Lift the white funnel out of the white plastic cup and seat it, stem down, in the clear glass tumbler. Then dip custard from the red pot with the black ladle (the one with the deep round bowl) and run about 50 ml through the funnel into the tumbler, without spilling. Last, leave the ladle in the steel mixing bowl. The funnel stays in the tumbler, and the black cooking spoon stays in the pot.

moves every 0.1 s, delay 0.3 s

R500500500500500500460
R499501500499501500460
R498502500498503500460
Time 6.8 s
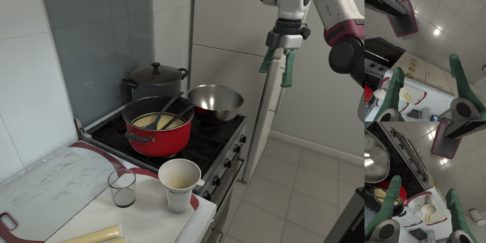C533 R571563411500600500525500403100e605494458 L603564274500600500525500403100e657496251

R496505500495506500500
R493508500493509500500
R490510499491512500460
R488513497489515499460
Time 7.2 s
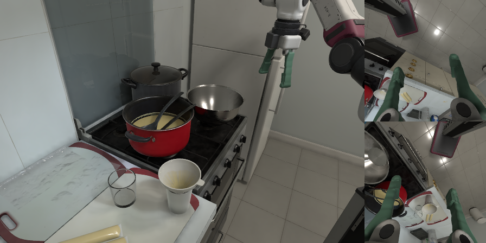C533 R569565411500600494518495402094e603498462 L603564274500600500525500403100e657496251

R487515496489515499460
R485515494490516499468
R485515493491515498500e484550509
R485514492492513498500
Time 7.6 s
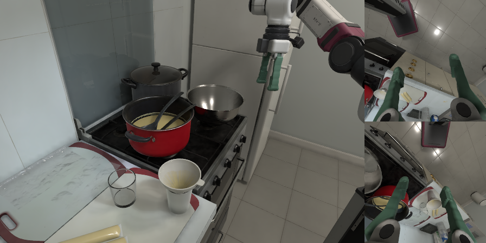C533 R565570410498598480499480402063e598518471 L603563274500600500525500403100e657496251

R484513491493512499500
R481516490493514498500
R478519486492516497500
R475520482492517496500
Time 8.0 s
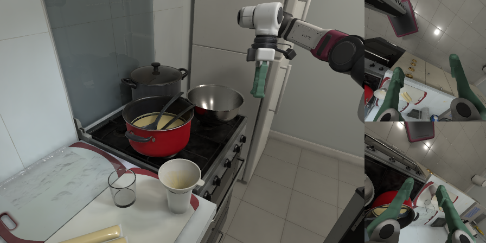C533 R558576407495595468478468408043e591539473 L603563274500600500525500403100e657496251

R473521480493517496500
R472521477493517495500
R472521475493517495500
R472521473493517495500
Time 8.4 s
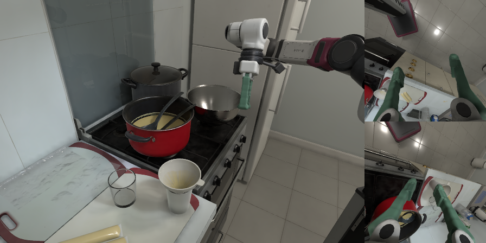C533 R545587399491590458451459423040e582563466 L603563274500600500525500403100e657496251

R471520471494517495500
R470520469494517494500
R470521469494517494500
R473520470495516495500
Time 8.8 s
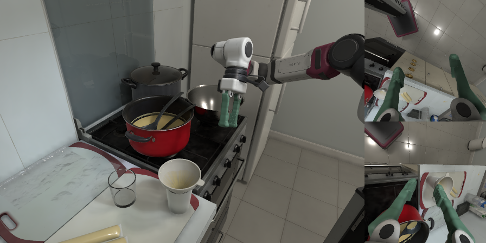C533 R532596387488586451430457443040e575580450 L603563274500600500525500403100e657496251

R477518472496514495500
R484513479498511496500
R490508487499507498500
R495503494
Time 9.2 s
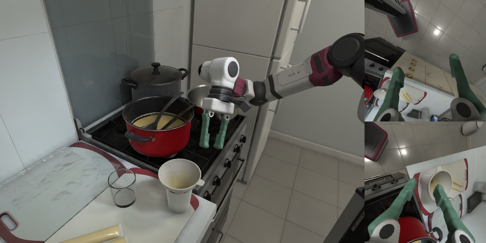C533 R521605374485584448415462463040e571589434 L603564274500600500525500403100e657496251

hold
R500500501
hold
hold
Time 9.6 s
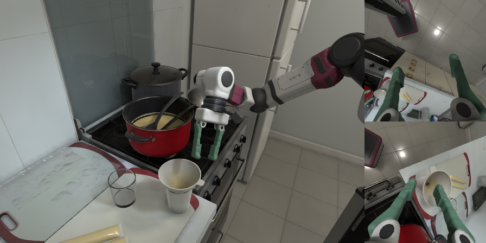C533 R519606371483584448413463467040e570590430 L603564274500600500525500403100e657496251

R499502500
R498506499499500500500
R497511498
R495516498498501499500
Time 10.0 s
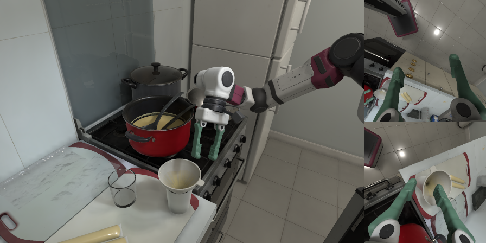C533 R519607372483584448413462467040e570590430 L603564274500600500525500403100e657496251

R493519497
R493519497498500500500
R494516497
R496512498
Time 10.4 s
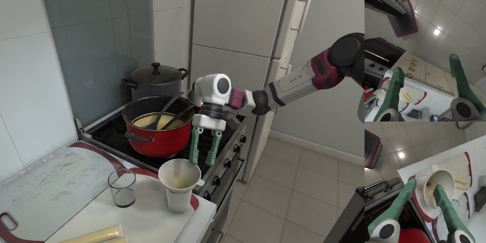C533 R516614370484583446413462469040e571593428 L603563274500600500525500403100e657496251

R498508499
R498505499
hold
hold
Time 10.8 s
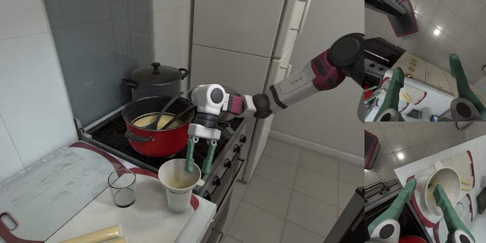C533 R514619370484582445413462469040e573594427 L603564274500600500525500403100e657496251

R500500501500500500460
hold
hold
hold
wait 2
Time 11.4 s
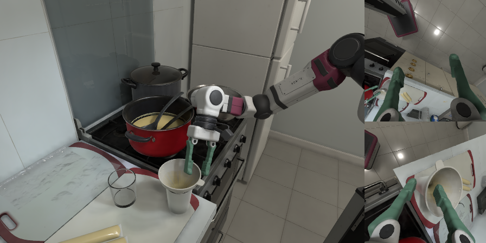C533 R514620370484582445413462469039e572594426 L603564274500600500525500403100e657496251

hold
hold
hold
hold
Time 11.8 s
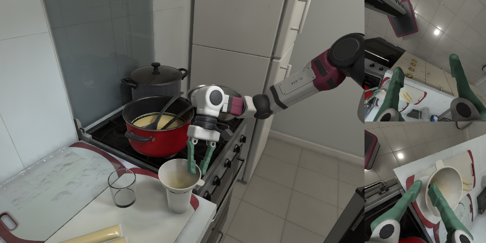C533 R514620370484582445413462469007e573594426 L603564274500600500525500403100e657496251

hold
hold
hold
hold
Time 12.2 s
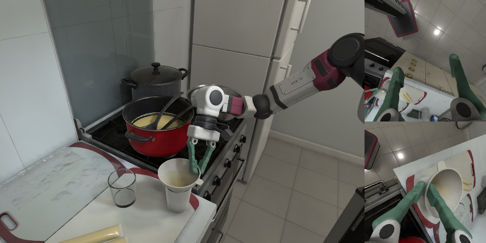C533 R514620370484582445413462469002e573594426 L603564274500600500525500403100e657496251

R501494499500501500500
R501487499499502500500
R500476499499502500500
R500466498499503501500
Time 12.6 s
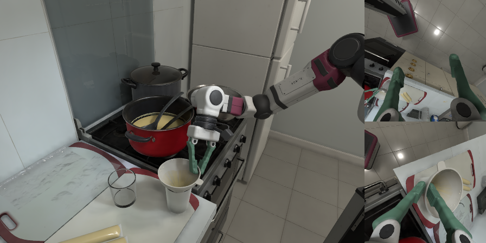C533 R514619369483582445413462470002e572594426 L603564274500600500525500403100e657496251

R498461497500505501500
R494461497500507500500
R484469497499510500500
R473479497499512501500
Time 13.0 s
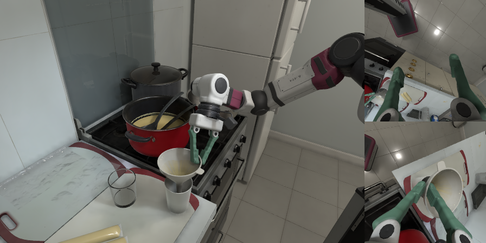C533 R514605369479581446412461475002e568590428 L603564274500600500525500403100e657496251

R461491497500515501500
R453499497500518501500
R450502497500519501500
R451503498500519501500
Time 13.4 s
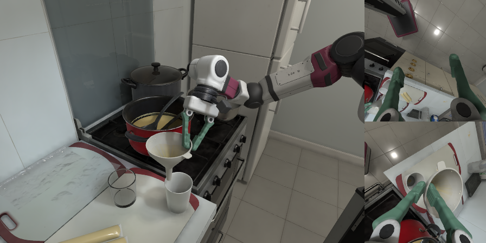C533 R503595368470581450408461491002e561582424 L603563274500600500525500403100e657496251

R456503498500517501500
R461502499500515501500
R472501499500511501500
R483501500501507502500
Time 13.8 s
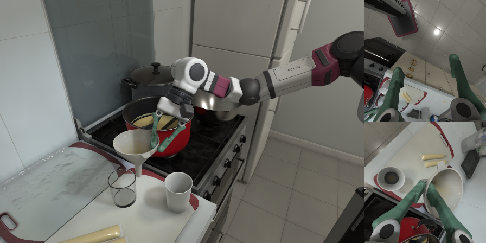C533 R482597367458581459409461516002e554574415 L603564274500600500525500403100e657496251

R492501500
R498500500
R500500501500500500500
hold
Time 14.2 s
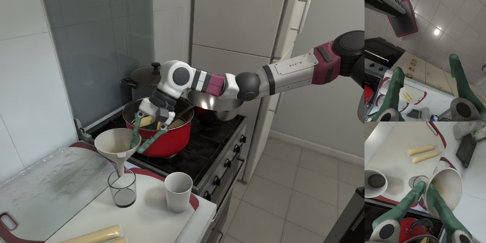C533 R473597367453581465412460526002e551569411 L603564274500600500525500403100e657496251

hold
R500504499
R500509499501500500500
R500517500502500500500
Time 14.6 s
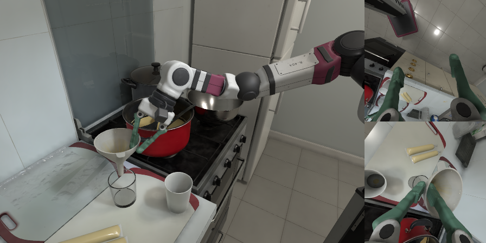C533 R473597367453581465412460526002e551569411 L603564274500600500525500403100e657496251

R501524500502500500500
R501530499502500499500
R500533499503500499500
R500529499
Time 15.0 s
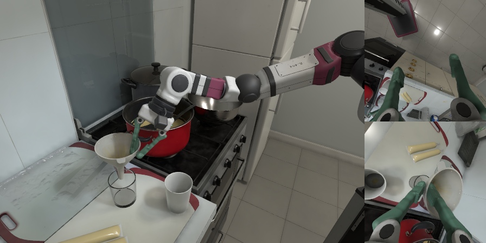C533 R473606367453582467412460525002e552572410 L603564274500600500525500403100e657496251

R501524499502500500500
R501517500
R500511501
R500507501
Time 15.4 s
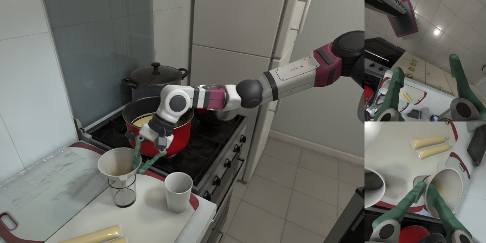C533 R473618366454584470411460524002e553574407 L603564274500600500525500403100e657496251

R500504500500500500526
hold
hold
hold
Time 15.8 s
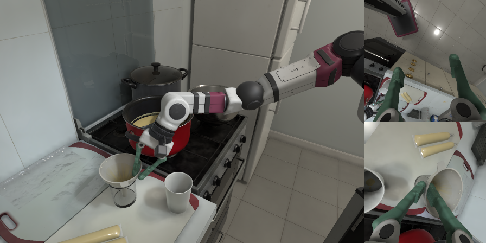C533 R473621367454584470411460524002e553575406 L603564274500600500525500403100e657496251

hold
hold
hold
hold
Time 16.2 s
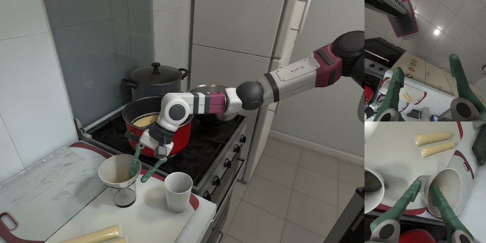C533 R473621366454584470411460524028e553575406 L603564274500600500525500403100e657496251

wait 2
R502496500
R504490499
R505483499499501500500
R506478500497502500500
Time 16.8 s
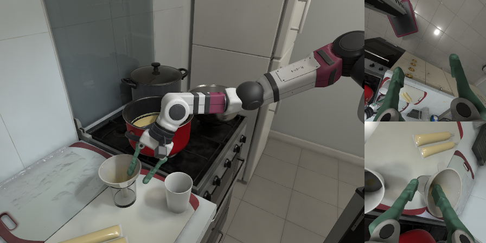C533 R473620366454584470411460524032e554575407 L603564274500600500525500403100e657496251

R505478501494505500500
R502480502491507500500
R497483503488509500500
R494487504486511500500
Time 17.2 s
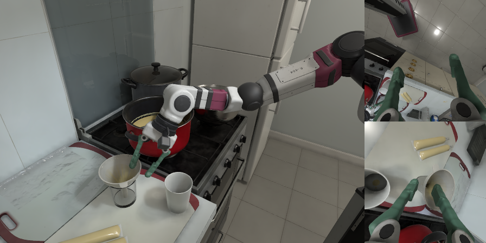C533 R475612366453582468413461529032e555577410 L603564274500600500525500403100e657496251

R492488505485511500500
R492488505484511500500
R493488506484511500500
R493488506484511499500
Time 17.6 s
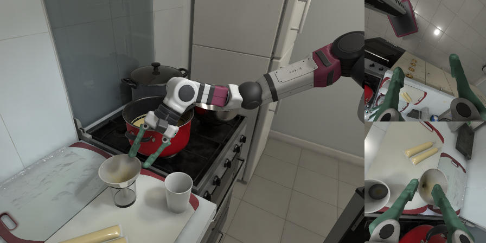C533 R473605368446573459420470552032e556578414 L603564274500600500525500403100e657496251

R493487506484511499500
R494488506484510499500
R494488506484510499500
R494488507484510499500
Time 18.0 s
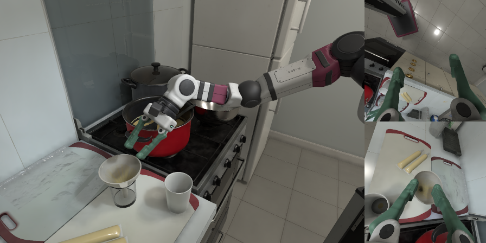C533 R470599371439563452430486570032e557579419 L603564274500600500525500403100e657496251

R495488507484510499500
R495489506484510499500
R495488506483510499500
R495489507483509499500
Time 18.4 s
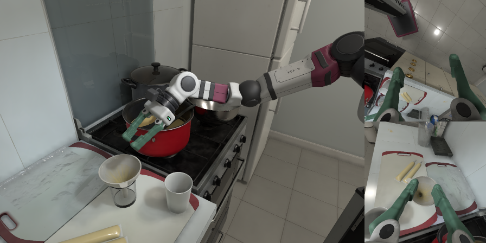C533 R467594374432551448442506581032e559580422 L603564274500600500525500403100e657496251

R495489507483509499500
R496490507483509498500
R496491507483509498500
R496490508483509499500
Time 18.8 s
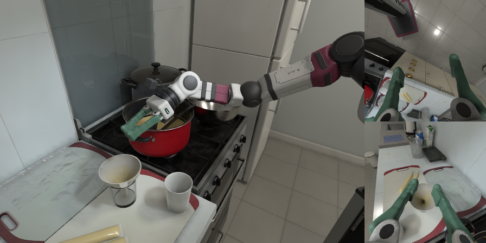C533 R466589377426540446453526584032e561582425 L603564274500600500525500403100e657496251

R497491508483508499500
R497492508483508498500
R496492508483508498500
R497492509483508499500
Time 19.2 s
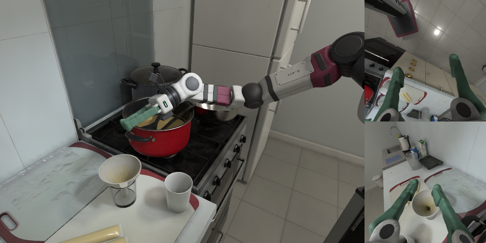C533 R464585381419526448466551579032e563585426 L603564274500600500525500403100e657496251

R497493509482508499500
R497493509482508499500
R498493510483508499500
R498493510483508499500
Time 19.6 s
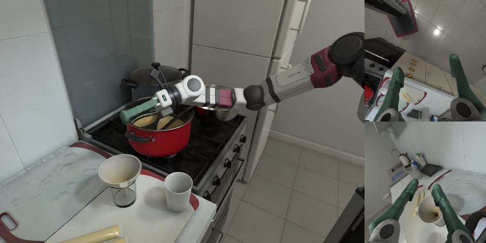C533 R463582384414516451475569568032e565587427 L603564274500600500525500403100e657496251

R498494511482508499500
R498495512482508499500
R499495512483507499500
R499494512482507499500
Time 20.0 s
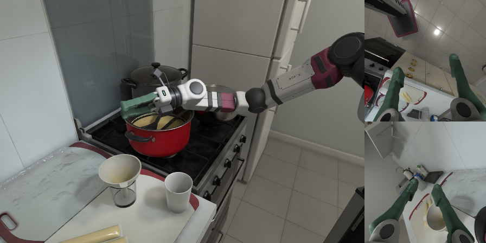C533 R462579389409505459483586549032e568590427 L603564274500600500525500403100e657496251

R499495513482508500500
R500495514482508500500
R500495514482507500500
R500495514483507500500
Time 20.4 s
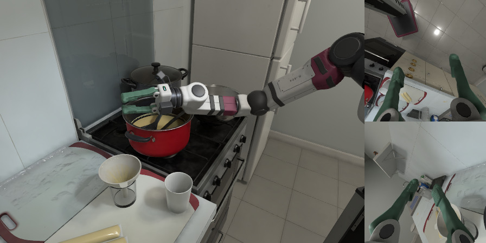C533 R461577395404495471488597522032e570592426 L603564274500600500525500403100e657496251

R501496515483507501500
R501496515482507501500
R501495515482507501500
R502495516482507502500
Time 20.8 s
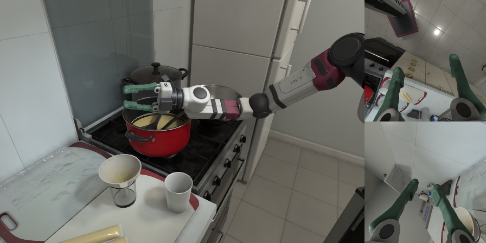C533 R462575401402488482488599500032e572594426 L603564274500600500525500403100e657496251

R502496516482507502500
R502496516482507502500
R503497517482507502500
R504497517483507502500
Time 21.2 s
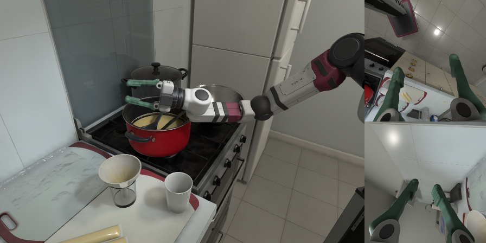C533 R462573409402482498483594471032e573595425 L603564274500600500525500403100e657496251

R504497517483507502500
R504496517482507503500
R504497517482507504500
R504497517482506504500
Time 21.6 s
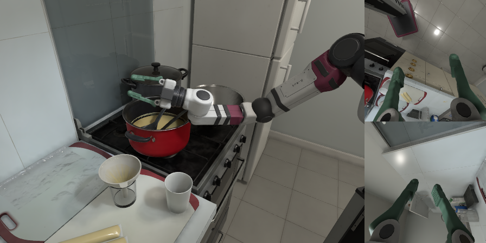C533 R464571416403480513476583449032e574597423 L603564274500600500525500403100e657496251

R504498517482506504500
R505498517482507504500
R506498517483507504500
R506498516483506504500
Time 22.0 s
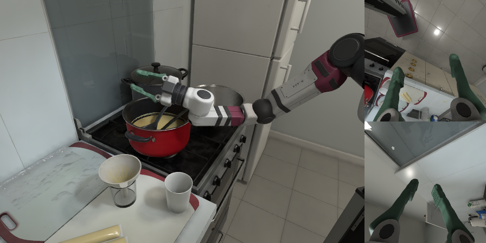C533 R466570423406479526467566433032e574597422 L603564274500600500525500403100e657496251

R506499516482506505500
R506500516482506505500
R506501516483506505500
R506501516483507505500
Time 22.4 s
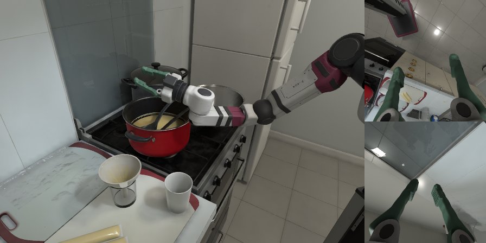C533 R469570430410481540456544421032e574597421 L603564274500600500525500403100e657496251

R506501515482507505500
R506502514482506506500
R507503514483506506500
R507504514483506505500
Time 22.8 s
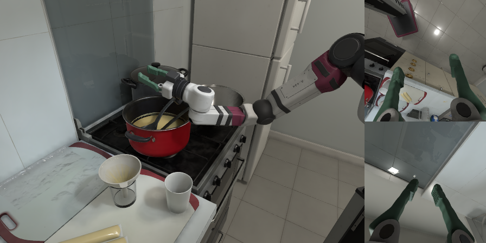C533 R472570438417487554445514418032e573597421 L603564274500600500525500403100e657496251

R507505513483507505500
R507505512483507506500
R507507512483507506500
R507509512483507505500
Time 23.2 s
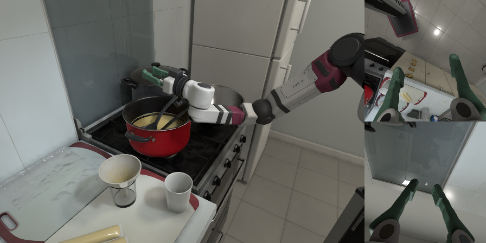C533 R475572443422494563438491422032e572596420 L603564274500600500525500403100e657496251

R507510511483507505500
R508511510483507505500
R508512509483507505500
R508513508483507505500
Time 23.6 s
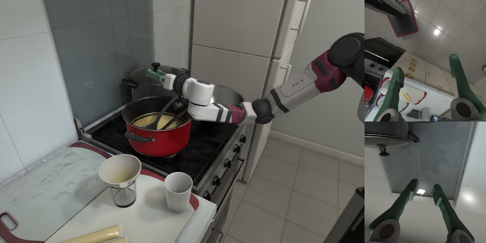C533 R478576448429504570433466434032e571595420 L603564274500600500525500403100e657496251

R508515507483507505500
R509517506483508504500
R509519505483509503500
R510520504483509503500
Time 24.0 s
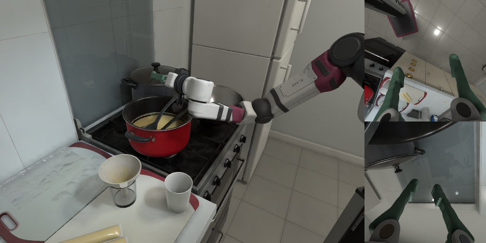C533 R482582452436518575431445453032e571595420 L603564274500600500525500403100e657496251

R511522503483509503500
R512523502483509502500
R512525501484510501500
R512524500485509501500
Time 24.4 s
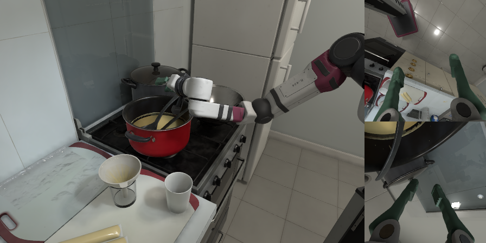C533 R486591453444534576430432479032e571595420 L603564274500600500525500403100e657496251

R508514499491506501500
R503504500497502500500
R500500500
hold
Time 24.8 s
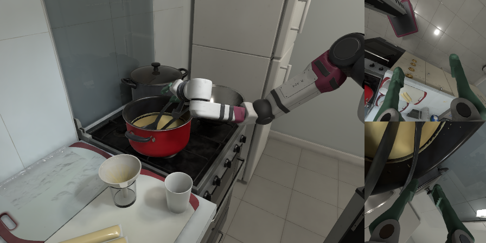C533 R491600453453548574431428502032e572596420 L603564274500600500525500403100e657496251

R501501500499501500500
R505509499495504500500
R509516498491506500500
R508515498491506500500
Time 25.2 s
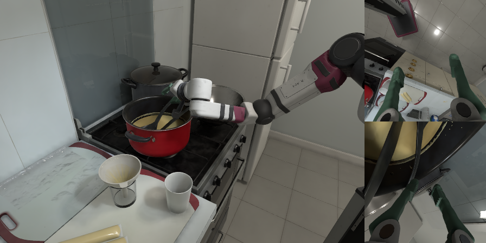C533 R491601453454549574431428504032e572596420 L603564274500600500525500403100e657496251

R505509499494504500500
R503504500
hold
hold
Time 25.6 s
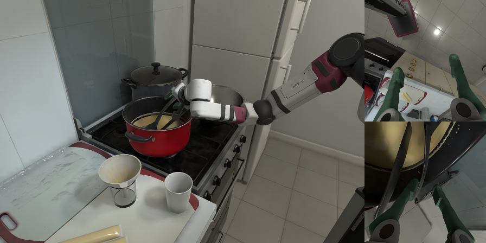C533 R494606453459557571432429517032e572596420 L603564274500600500525500403100e657496251

hold
R499501501
R497503504
R495506507500500501500
R494509509
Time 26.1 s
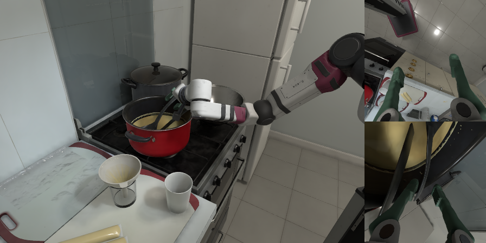C533 R494607453459557571432429517032e573597420 L603564274500600500525500403100e657496251

R494511511
R494510511
R495508509
R496506506
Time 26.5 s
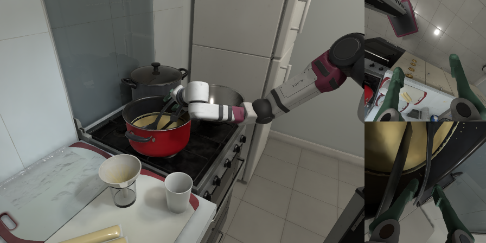C533 R492610457459557571432429517032e572596422 L603564274500600500525500403100e657496251

R497504503
R499502501
R500501501
R500501501500499500468
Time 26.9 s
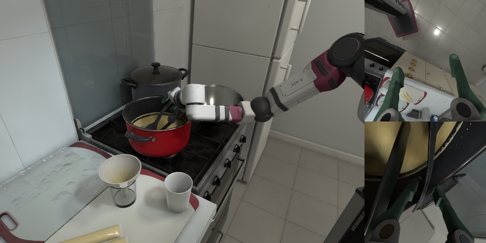C533 R490613460458557571432429517032e571595423 L603564274500600500525500403100e657496251

R500500500
hold
hold
hold
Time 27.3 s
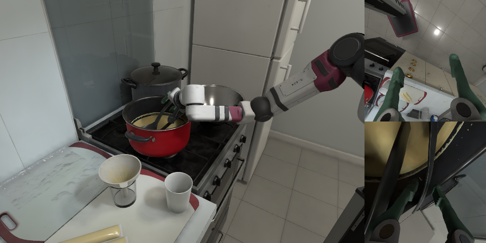C533 R490614460458557571432429517032e572595423 L603564274500600500525500403100e657496251

hold
hold
hold
hold
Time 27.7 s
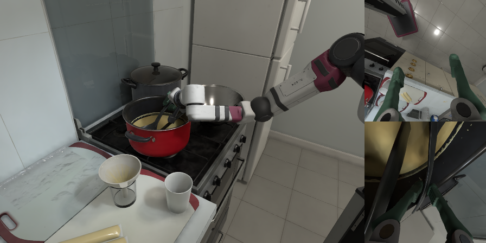C533 R490613460458557571432429516007e572595423 L603564274500600500525500403100e657496251

hold
R500501500500501501500
hold
R499501500
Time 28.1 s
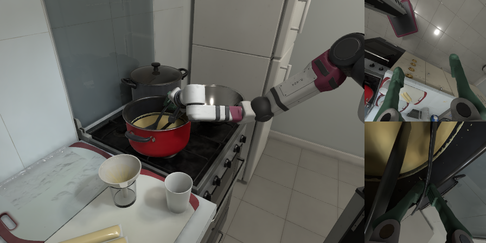C533 R490613460458556571432429516005e572595423 L603564274500600500525500403100e657496251

hold
hold
R500498501
R501494502
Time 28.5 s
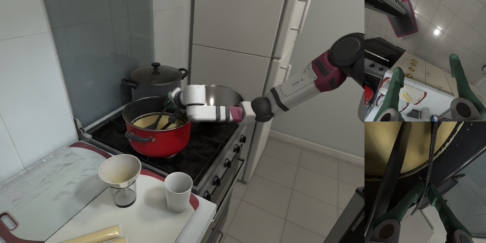C533 R490613460458556571432428516005e572595423 L604564274500600500525500403100e657496251

R501489504501501499500
R501484505504500498500
R501481507508499496500
R500480508510499494500
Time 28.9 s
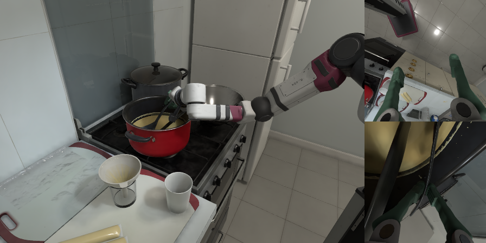C533 R490610461459556572431429515005e572595424 L603563274500600500525500403100e657496251

R498481508512499492500
R496482508514499491500
R495482508515499491500
R494482507515498491500
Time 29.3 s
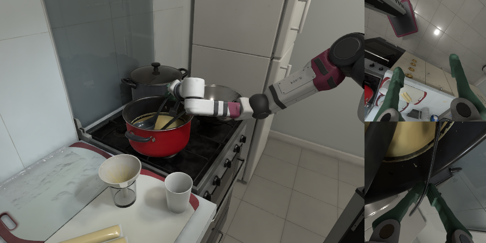C533 R490603464462549578425434505005e569592424 L603563274500600500525500403100e657496251

R495483507515498491500
R496484507515498492500
R495488507514498492500
R495493506514498491500
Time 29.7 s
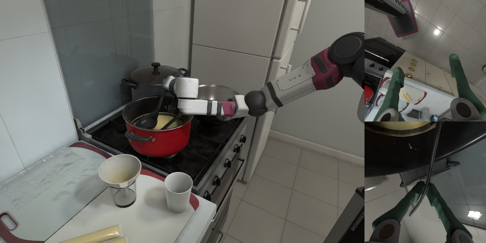C533 R488594468467534588415449488005e565588421 L603564274500600500525500403100e657496251

R495499505513499492500
R495504503511499494500
R497506501507499496500
R498505500504499497500
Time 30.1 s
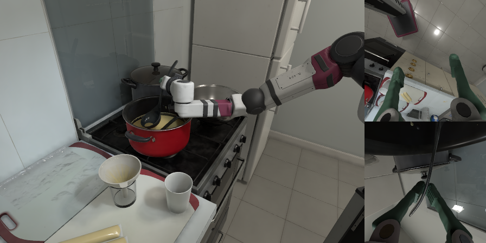C533 R486592471469519593409464477005e562586420 L603564274500600500525500403100e657496251

R499502500502499498500
hold
R501500501
hold
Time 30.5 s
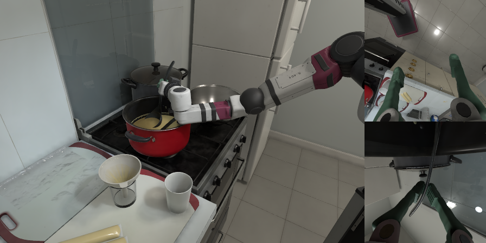C533 R485594471468515594408469474005e562585419 L603564274500600500525500403100e657496251

hold
R501501501499500501500
R503502502498500503500
R506505505496500505500
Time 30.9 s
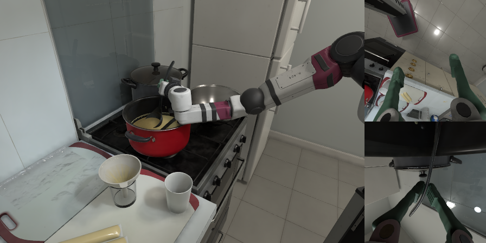C533 R485594471468515594408469474005e562586419 L603564274500600500525500403100e657496251

R508507507494500506500
R509507508494500508500
R510506508494500509500
R508501507494500507500
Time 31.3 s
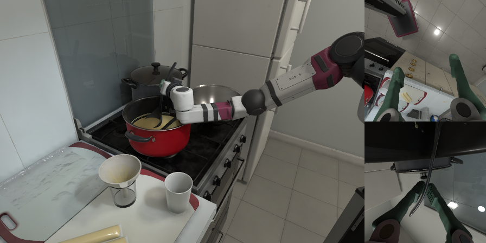C533 R487596473467519592411462476005e565588422 L603564274500600500525500403100e657496251

R506495506496501505500
R504489503498501503500
R502484501
R500483500
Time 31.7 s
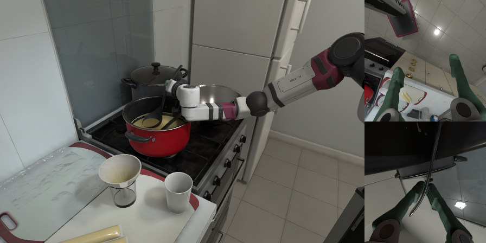C533 R491596476465522591416450480005e569591426 L603563274500600500525500403100e657496251

R500485499
R500489500499500501500
R500493500
R500496500
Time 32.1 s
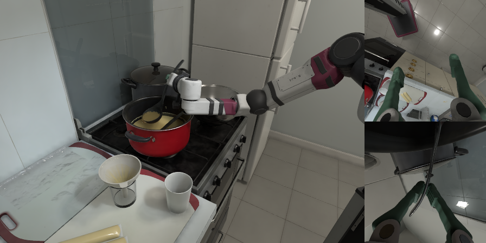C533 R491590476465523591416449480005e569590428 L603564274500600500525500403100e657496251

hold
hold
hold
hold
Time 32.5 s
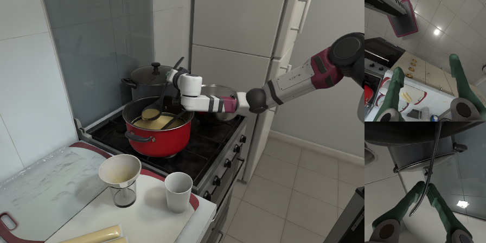C533 R491588476465523591416449480005e568590428 L603564274500600500525500403100e657496251

hold
hold
hold
hold
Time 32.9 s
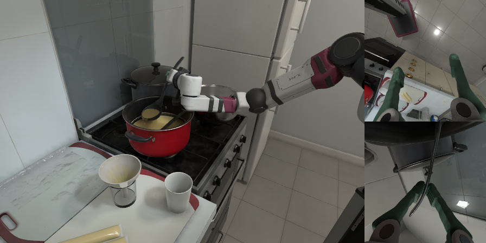C533 R491588476465523591416449480005e568590428 L603564274500600500525500403100e657496251

hold
hold
hold
hold
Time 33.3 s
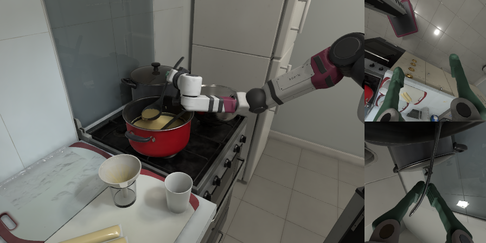C533 R491588476465523591416449480005e568590428 L603564274500600500525500403100e657496251

hold
hold
hold
hold
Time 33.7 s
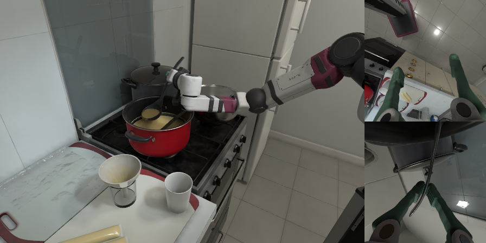C533 R491588476464523591416449480005e568590428 L603564274500600500525500403100e657496251

hold
hold
hold
hold
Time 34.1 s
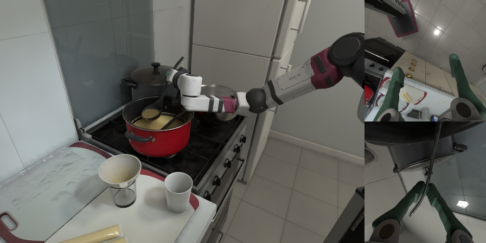C533 R491588476465523591416449480005e568590428 L603564274500600500525500403100e657496251

hold
hold
hold
hold
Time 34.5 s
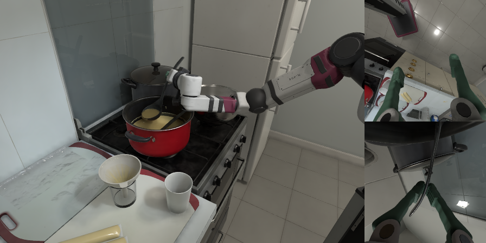C533 R491588476464523591416449480005e568590428 L603564274500600500525500403100e657496251

hold
hold
hold
hold
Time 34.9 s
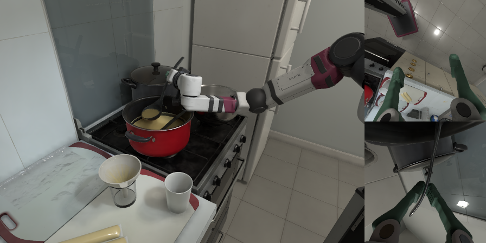C533 R491588476464523591416449480005e568590428 L603564274500600500525500403100e657496251

hold
hold
hold
hold
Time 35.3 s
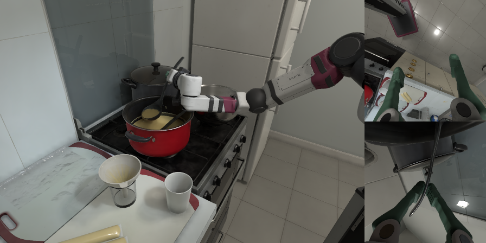C533 R491588476464523591416449480005e568590428 L603564274500600500525500403100e657496251

hold
hold
hold
hold
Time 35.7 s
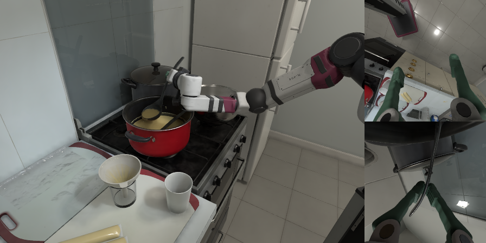C533 R491588476464523591416449480005e568590428 L603564274500600500525500403100e657496251

hold
hold
hold
hold
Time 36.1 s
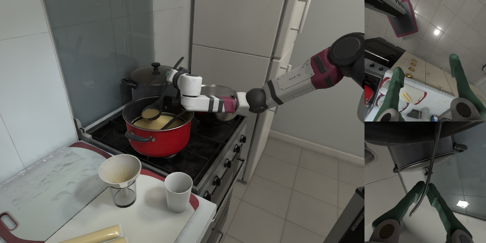C533 R491588476464523591416449480005e568590428 L603564274500600500525500403100e657496251

hold
hold
R501499500499499501500
R500499500498498502500
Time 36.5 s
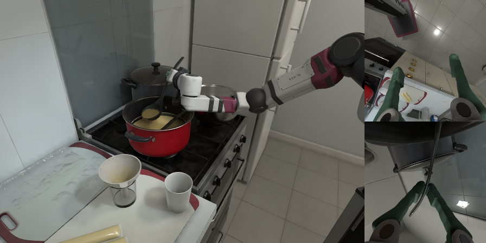C533 R491588476464523591416449480005e568590428 L603564274500600500525500403100e657496251

R499498501497496503500
R498497501496495504500
R496495498495493505500
R494493494495491506500
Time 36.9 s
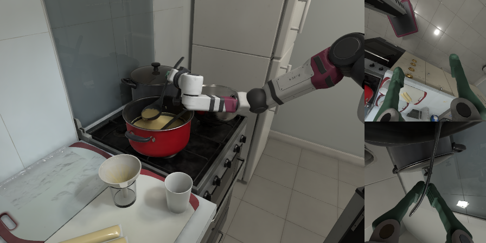C533 R490588476461524589418446479005e570590430 L603564274500600500525500403100e657496251

R491489488495490505500
R488486483495489504500
R485483477496489504500
R483482474497489504500
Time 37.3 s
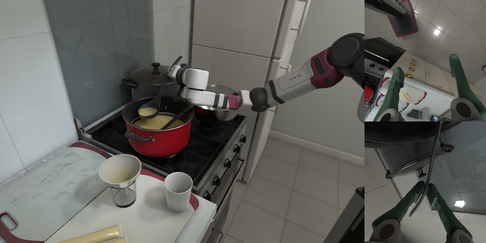C533 R487584473446528579427438472005e572591433 L603563274500600500525500403100e657496251

R481483471497488503500
R479484470497486502500
R477487469498486501500
R476489468498485501500
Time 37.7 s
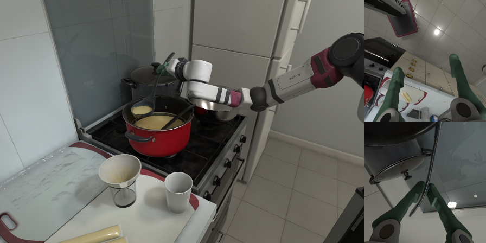C533 R479577461431529567436433463005e570590431 L603564274500600500525500403100e657496251

R475492467499484500500
R474494467499484499500
R474496467500484500500
R475497466500483500500
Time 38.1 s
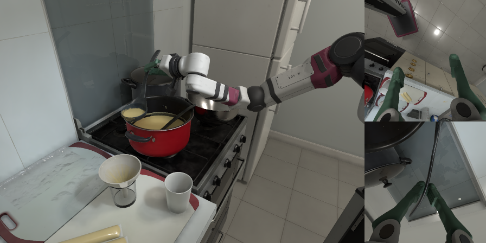C533 R467573447418530549446433450005e565587426 L603564274500600500525500403100e657496251

R477499466500483500500
R478501466501483500500
R479503466502483501500
R480504466502483501500
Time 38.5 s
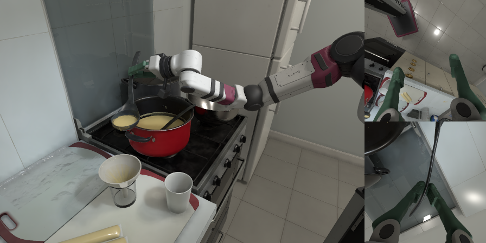C533 R456572433409530528459433438005e560583421 L603564274500600500525500403100e657496251

R481505466502484501500
R482505467502484501500
R482505467502484501500
R483505469501484500500
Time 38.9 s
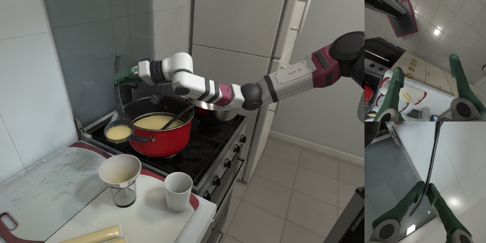C533 R447573420404528509475435428005e557579415 L603564274500600500525500403100e657496251

R486504474501487500500
R489503479501490500500
R493502486501493500500
R496501492500495500500
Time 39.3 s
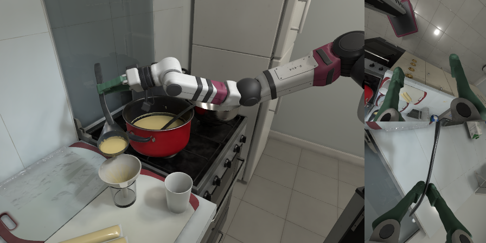C533 R439575406404527488492437422005e552572410 L603564274500600500525500403100e657496251

R499501497
hold
hold
R500500500
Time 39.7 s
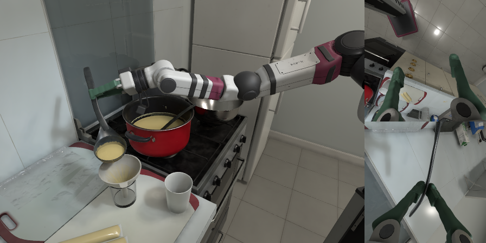C533 R437576402405526481499438422005e550567408 L603564274500600500525500403100e657496251

hold
hold
hold
hold
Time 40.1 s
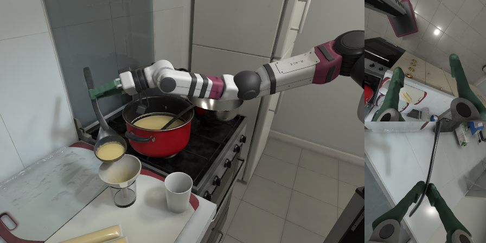C533 R437576402405526481499438422005e550567408 L603564274500600500525500403100e657496251

hold
hold
hold
hold
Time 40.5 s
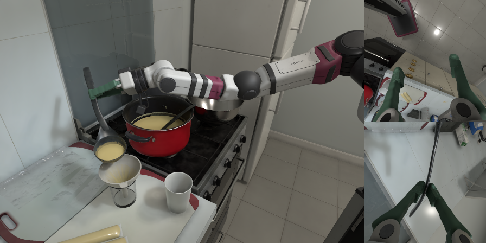C533 R437576402405526481498438422005e550567408 L603564274500600500525500403100e657496251

hold
hold
R501498499501499500500
R502496497503498501500
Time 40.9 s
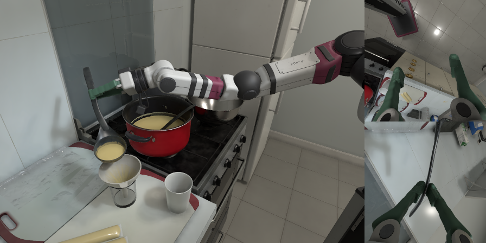C533 R437576402405526481498438422005e550567408 L603564274500600500525500403100e657496251

R503493494505497503500
R504491491507496505500
R505490489508495506500
R505489488509494506500
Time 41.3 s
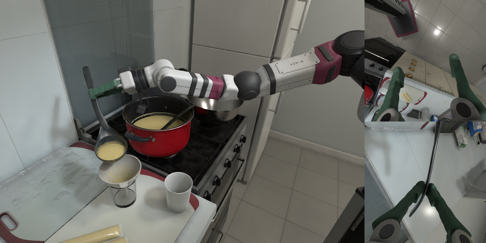C533 R437574400405525479503443418005e550568408 L603564274500600500525500403100e657496251

R504490489508495506500
R504491489507495506500
R504492489507495506500
R503493488507496506500
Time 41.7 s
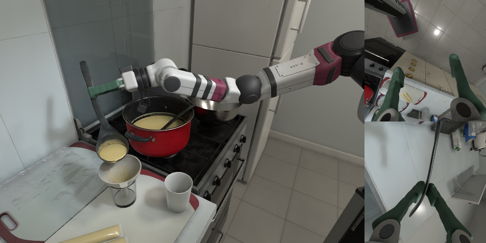C533 R439570395405520475514456411005e552571408 L603564274500600500525500403100e657496251

R504493488506496506500
R505493488506495506500
R506493488507495506500
R507494488507495507500
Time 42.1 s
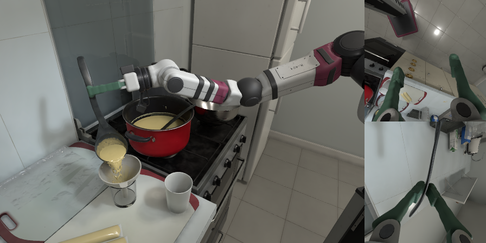C533 R440567390406514471524467408005e552573407 L603564274500600500525500403100e657496251

R509495487507495508500
R510495486507495508500
R510494486507495508500
R510495486507494508500
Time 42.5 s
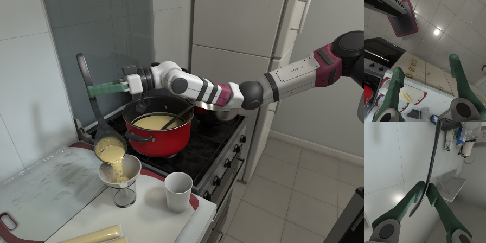C533 R443565385407509466532480408005e554576407 L603564274500600500525500403100e657496251

R512496485508494509500
R515497484508494510500
R518497483508493511500
R520498483509492512500
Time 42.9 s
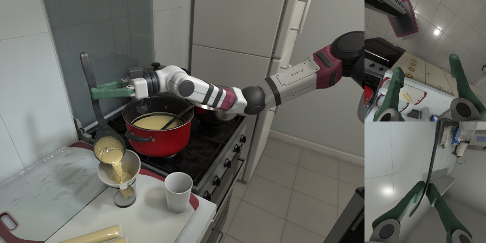C533 R447563378409502459541495409005e557580406 L603564274500600500525500403100e657496251

R520498484508493511500
R517498486507494510500
R512499490505495507500
R508499494503497504500
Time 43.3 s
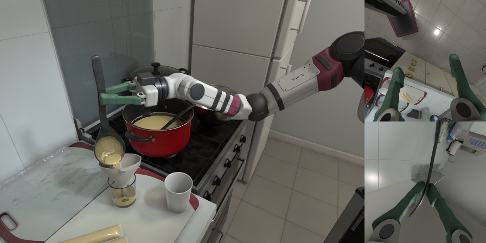C533 R455562371414493449549515414005e561586407 L603564274500600500525500403100e657496251

R504500498502498502500
hold
hold
hold
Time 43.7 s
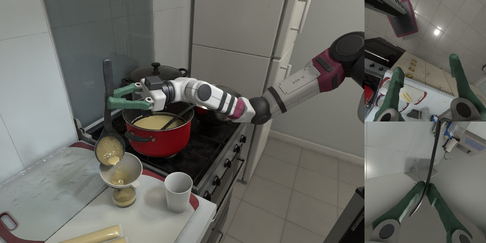C533 R459562368418490444552524418004e562588408 L603564274500600500525500403100e657496251

hold
hold
hold
hold
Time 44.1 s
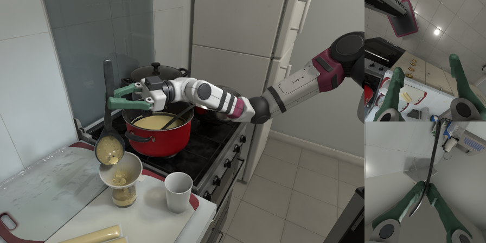C533 R459562368418490444552524418004e562588408 L603564274500600500525500403100e657496251

hold
hold
hold
hold
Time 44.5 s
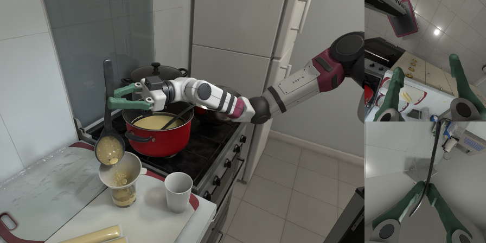C533 R459562368418490444552524418004e562588408 L603564274500600500525500403100e657496251

hold
hold
hold
hold
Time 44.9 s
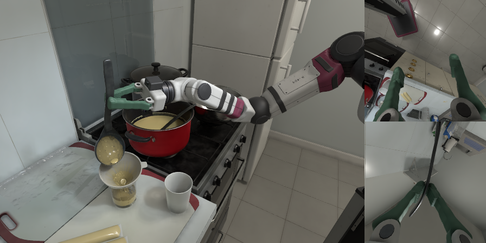C533 R459562368418490444552524418004e562588408 L603564274500600500525500403100e657496251

hold
hold
hold
hold
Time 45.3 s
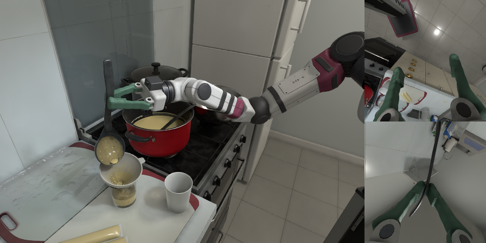C533 R459562368418490444552524418004e562588408 L603564274500600500525500403100e657496251

hold
hold
hold
hold
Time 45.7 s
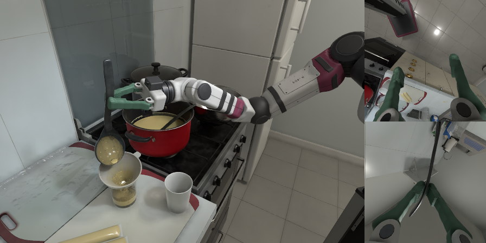C533 R459562368418490444552524418004e562588408 L603564274500600500525500403100e657496251

hold
hold
hold
hold
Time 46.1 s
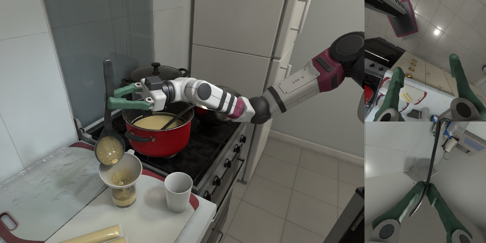C533 R459562368418490444552524418004e562588408 L603564274500600500525500403100e657496251

hold
hold
hold
hold
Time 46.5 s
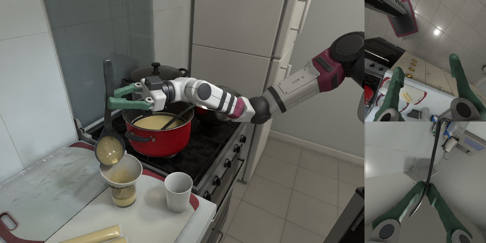C533 R459562368418490444552524418004e562588408 L603564274500600500525500403100e657496251

hold
hold
hold
hold
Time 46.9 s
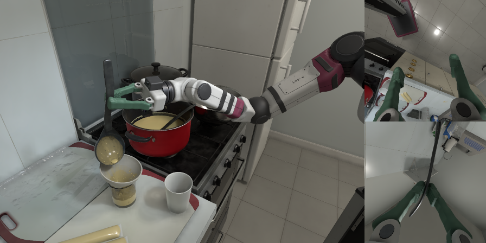C533 R459562368418490444552524418004e562588408 L603564274500600500525500403100e657496251

hold
hold
hold
hold
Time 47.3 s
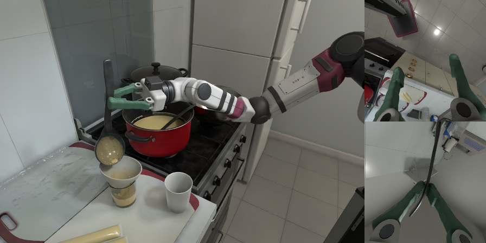C533 R459562368418490444552524418004e562588408 L603564274500600500525500403100e657496251

hold
hold
hold
hold
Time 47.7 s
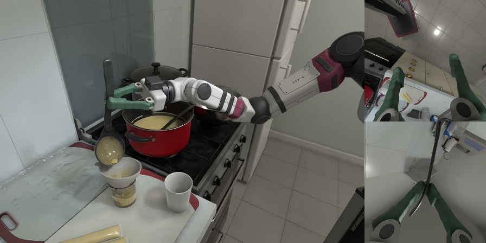C533 R459562368418490444552524418004e562588408 L603564274500600500525500403100e657496251

hold
hold
hold
hold
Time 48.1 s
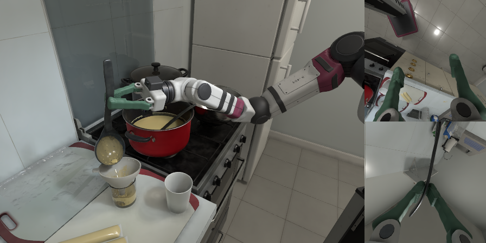C533 R459562368418490444552524418004e562588408 L603564274500600500525500403100e657496251

hold
hold
hold
hold
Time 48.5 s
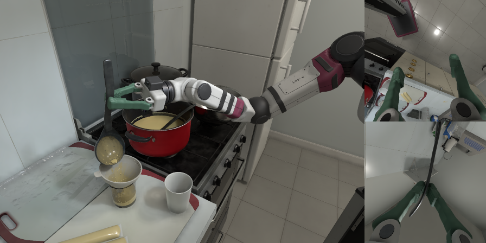C533 R459562368418490444552524418004e562588408 L603564274500600500525500403100e657496251

hold
hold
hold
hold
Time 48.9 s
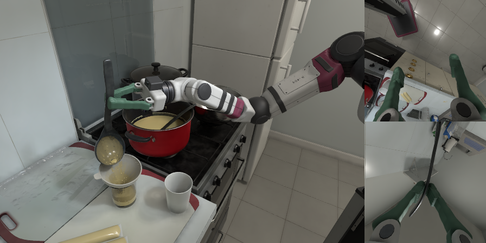C533 R459562368418490444552524418004e562588408 L603564274500600500525500403100e657496251

hold
hold
hold
hold
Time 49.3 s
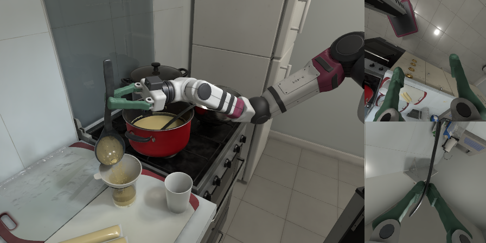C533 R459562368418490444552524418004e562588408 L603564274500600500525500403100e657496251

hold
hold
hold
hold
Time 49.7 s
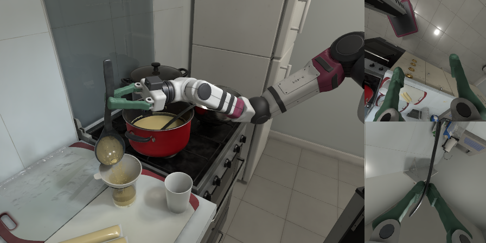C533 R459562368418490444552524418004e562588408 L603564274500600500525500403100e657496251

hold
hold
hold
hold
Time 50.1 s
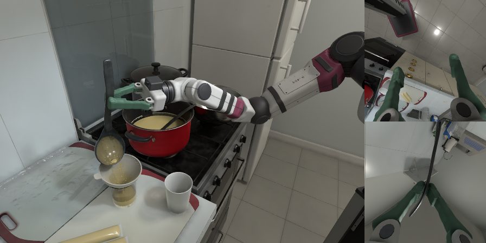C533 R459562368418490444552524418004e562588408 L603564274500600500525500403100e657496251

hold
hold
hold
hold
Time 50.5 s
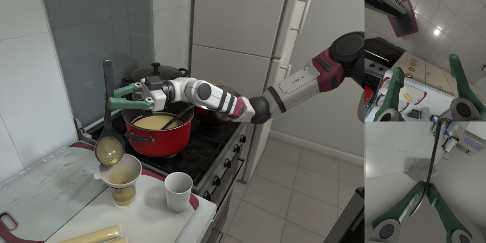C533 R459562368418490444552524418004e562588408 L603564274500600500525500403100e657496251

hold
R497499501499500499500
R494498503498500496500
R490497506496500492500
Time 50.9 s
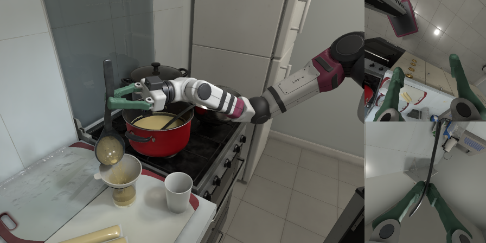C533 R459562368418490444552523418004e562588408 L603564274500600500525500403100e657496251

R485497510494501489500
R482496512492501487500
R481496515491500486500
R484495522492500485500
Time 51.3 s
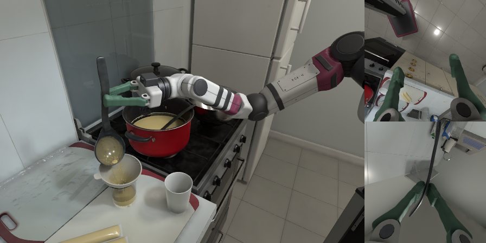C533 R454561371416496445554510417004e559583409 L603564274500600500525500403100e657496251

R489495530493499485500
R498495539495498487500
R506496545496497488500
R513497549498496488500
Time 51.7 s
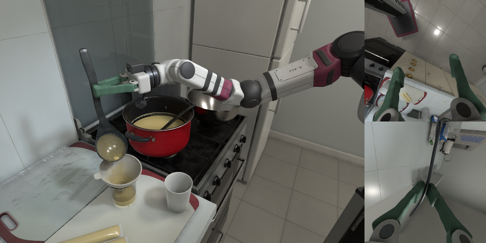C533 R448559380417506444555489417004e553573414 L603564274500600500525500403100e657496251

R517497550499496489500
R521498549500496490500
R524500548501495491500
R525501547502496491500
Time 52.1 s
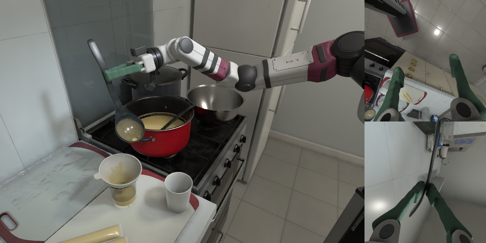C533 R454558403423519440555474421005e555568432 L603563274500600500525500403100e657496251

R526502546503497492500
R527502546503497494500
R528502546502497495500
R529502546502499495500
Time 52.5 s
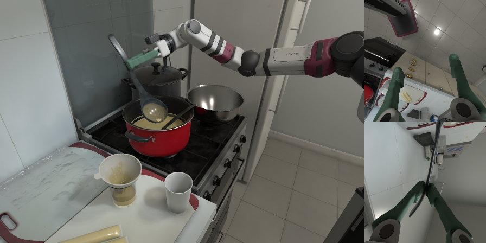C533 R466558424429531437555469423005e563561449 L603564274500600500525500403100e657496251

R529503546503500495500
R530505545503500496500
R531507544503501496500
R531510543503502496500
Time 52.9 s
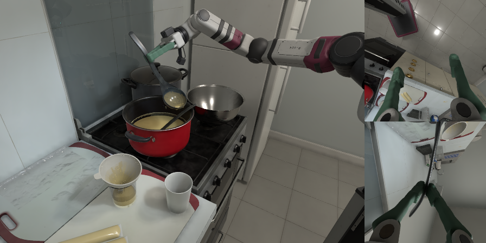C533 R477559441432537437554467422004e574553463 L603564274500600500525500403100e657496251

R531513542503502496500
R531517540503502496500
R531521538503502495500
R529524536502502496500
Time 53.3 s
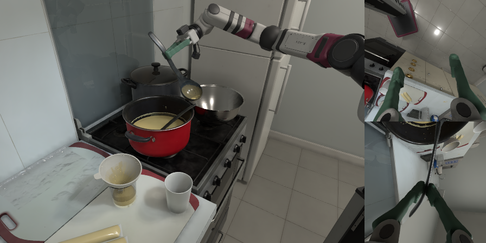C533 R493564462432544441549467419004e587544472 L603564274500600500525500403100e657496251

R526526532502502497500
R520531525501502498500
R512536518501502498500
R504541510501501499500
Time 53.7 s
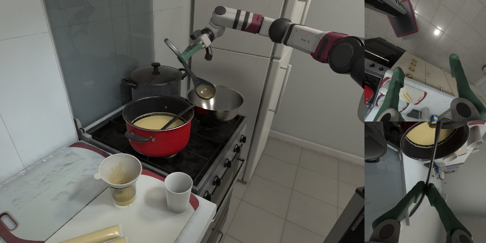C533 R504573475433548444545467417004e595540475 L603564274500600500525500403100e657496251

R498544503
R496541500
R496535499
R498527499
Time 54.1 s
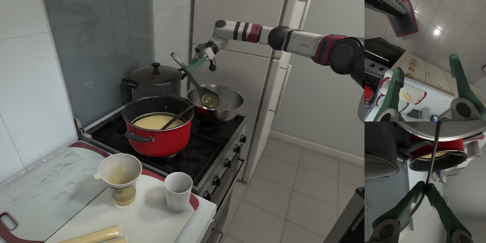C533 R507590480433549445544467416004e593551474 L603563274500600500525500403100e657496251

R500519498
R501512499
R501507500500500499540
R501504500500500500540
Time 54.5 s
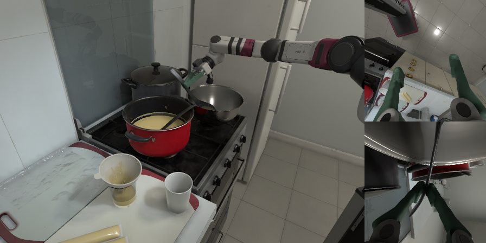C533 R506603479432550445544467416004e589559471 L603564274500600500525500403100e657496251

R500502501500500500540
R499501501500500500540
R499500501500500501535
hold
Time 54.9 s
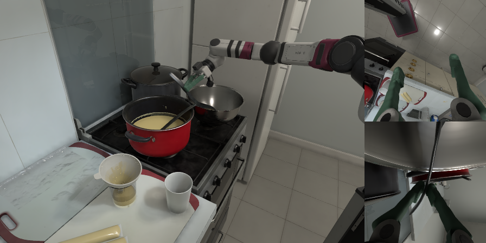C533 R506605479433550445543467416013e588560470 L603564274500600500525500403100e657496251

R501499499
hold
hold
hold
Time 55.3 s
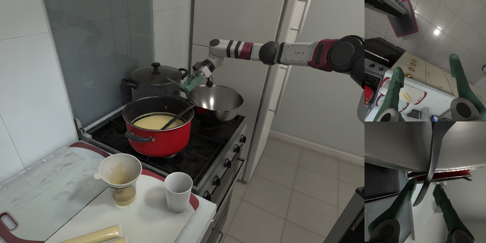C533 R506605479433550445544467416048e588560470 L603564274500600500525500403100e657496251

hold
hold
hold
hold
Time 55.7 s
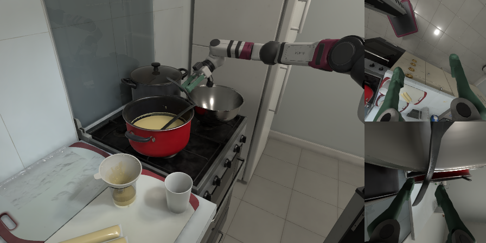C533 R506605479433550445544467416048e588560470 L603564274500600500525500403100e657496251

hold
hold
hold
R502498502
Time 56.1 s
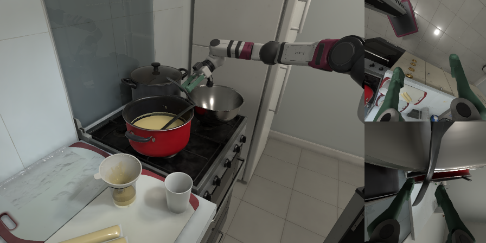C533 R506605479433550445544467416048e588560470 L603564274500600500525500403100e657496251

R505496504
R509493507
R512489509500500499540
R515482510500499499540
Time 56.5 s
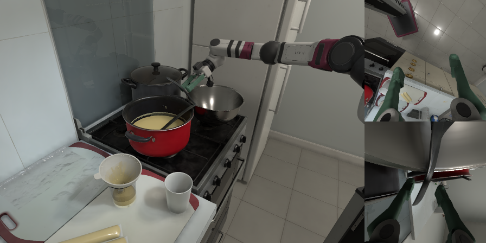C533 R508604481433550445543467416048e589559470 L603564274500600500525500403100e657496251

R516475509500498498540
R515467504500497497540
R513462500499496496540
R511463498499496496538
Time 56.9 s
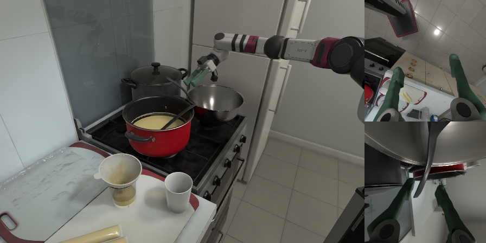C533 R513596484434551445544466417054e594553474 L603563274500600500525500403100e657496251

R509467497499496497500
R506476497499497498500
R503485498500498499500
hold
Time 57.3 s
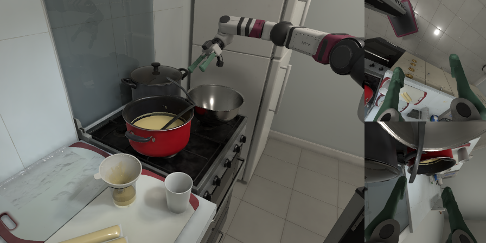C533 R518581484440554441546463419088e596541476 L603564274500600500525500403100e657496251

R501499500
hold
R500500500
hold
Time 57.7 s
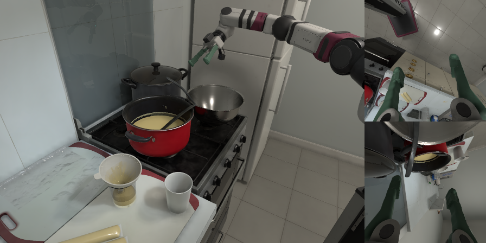C533 R519577483442555440547463420100e597538475 L603564274500600500525500403100e657496251

hold
hold
hold
hold
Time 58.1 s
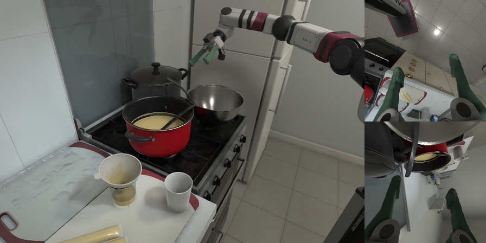C533 R519577483442554440547463420100e597538475 L603564274500600500525500403100e657496251

hold
hold
hold
hold
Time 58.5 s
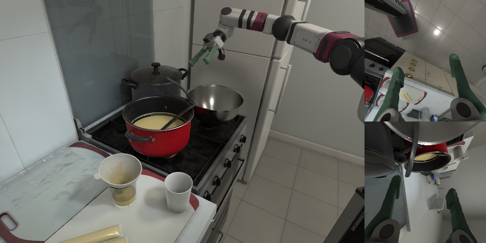C533 R519577483441554440547463420100e597538475 L603564274500600500525500403100e657496251

hold
hold
hold
hold
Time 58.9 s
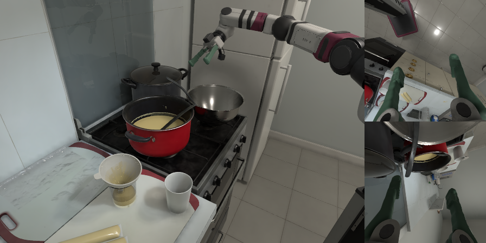C533 R519577483441554440547463420100e597538475 L603564274500600500525500403100e657496251

hold
hold
hold
hold
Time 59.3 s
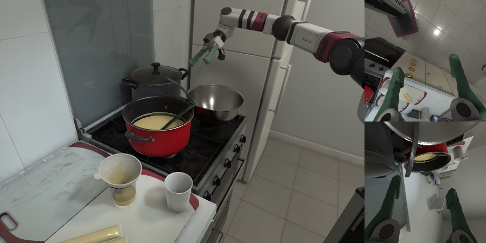C533 R519577483441554440547463420100e597538475 L603564274500600500525500403100e657496251

done
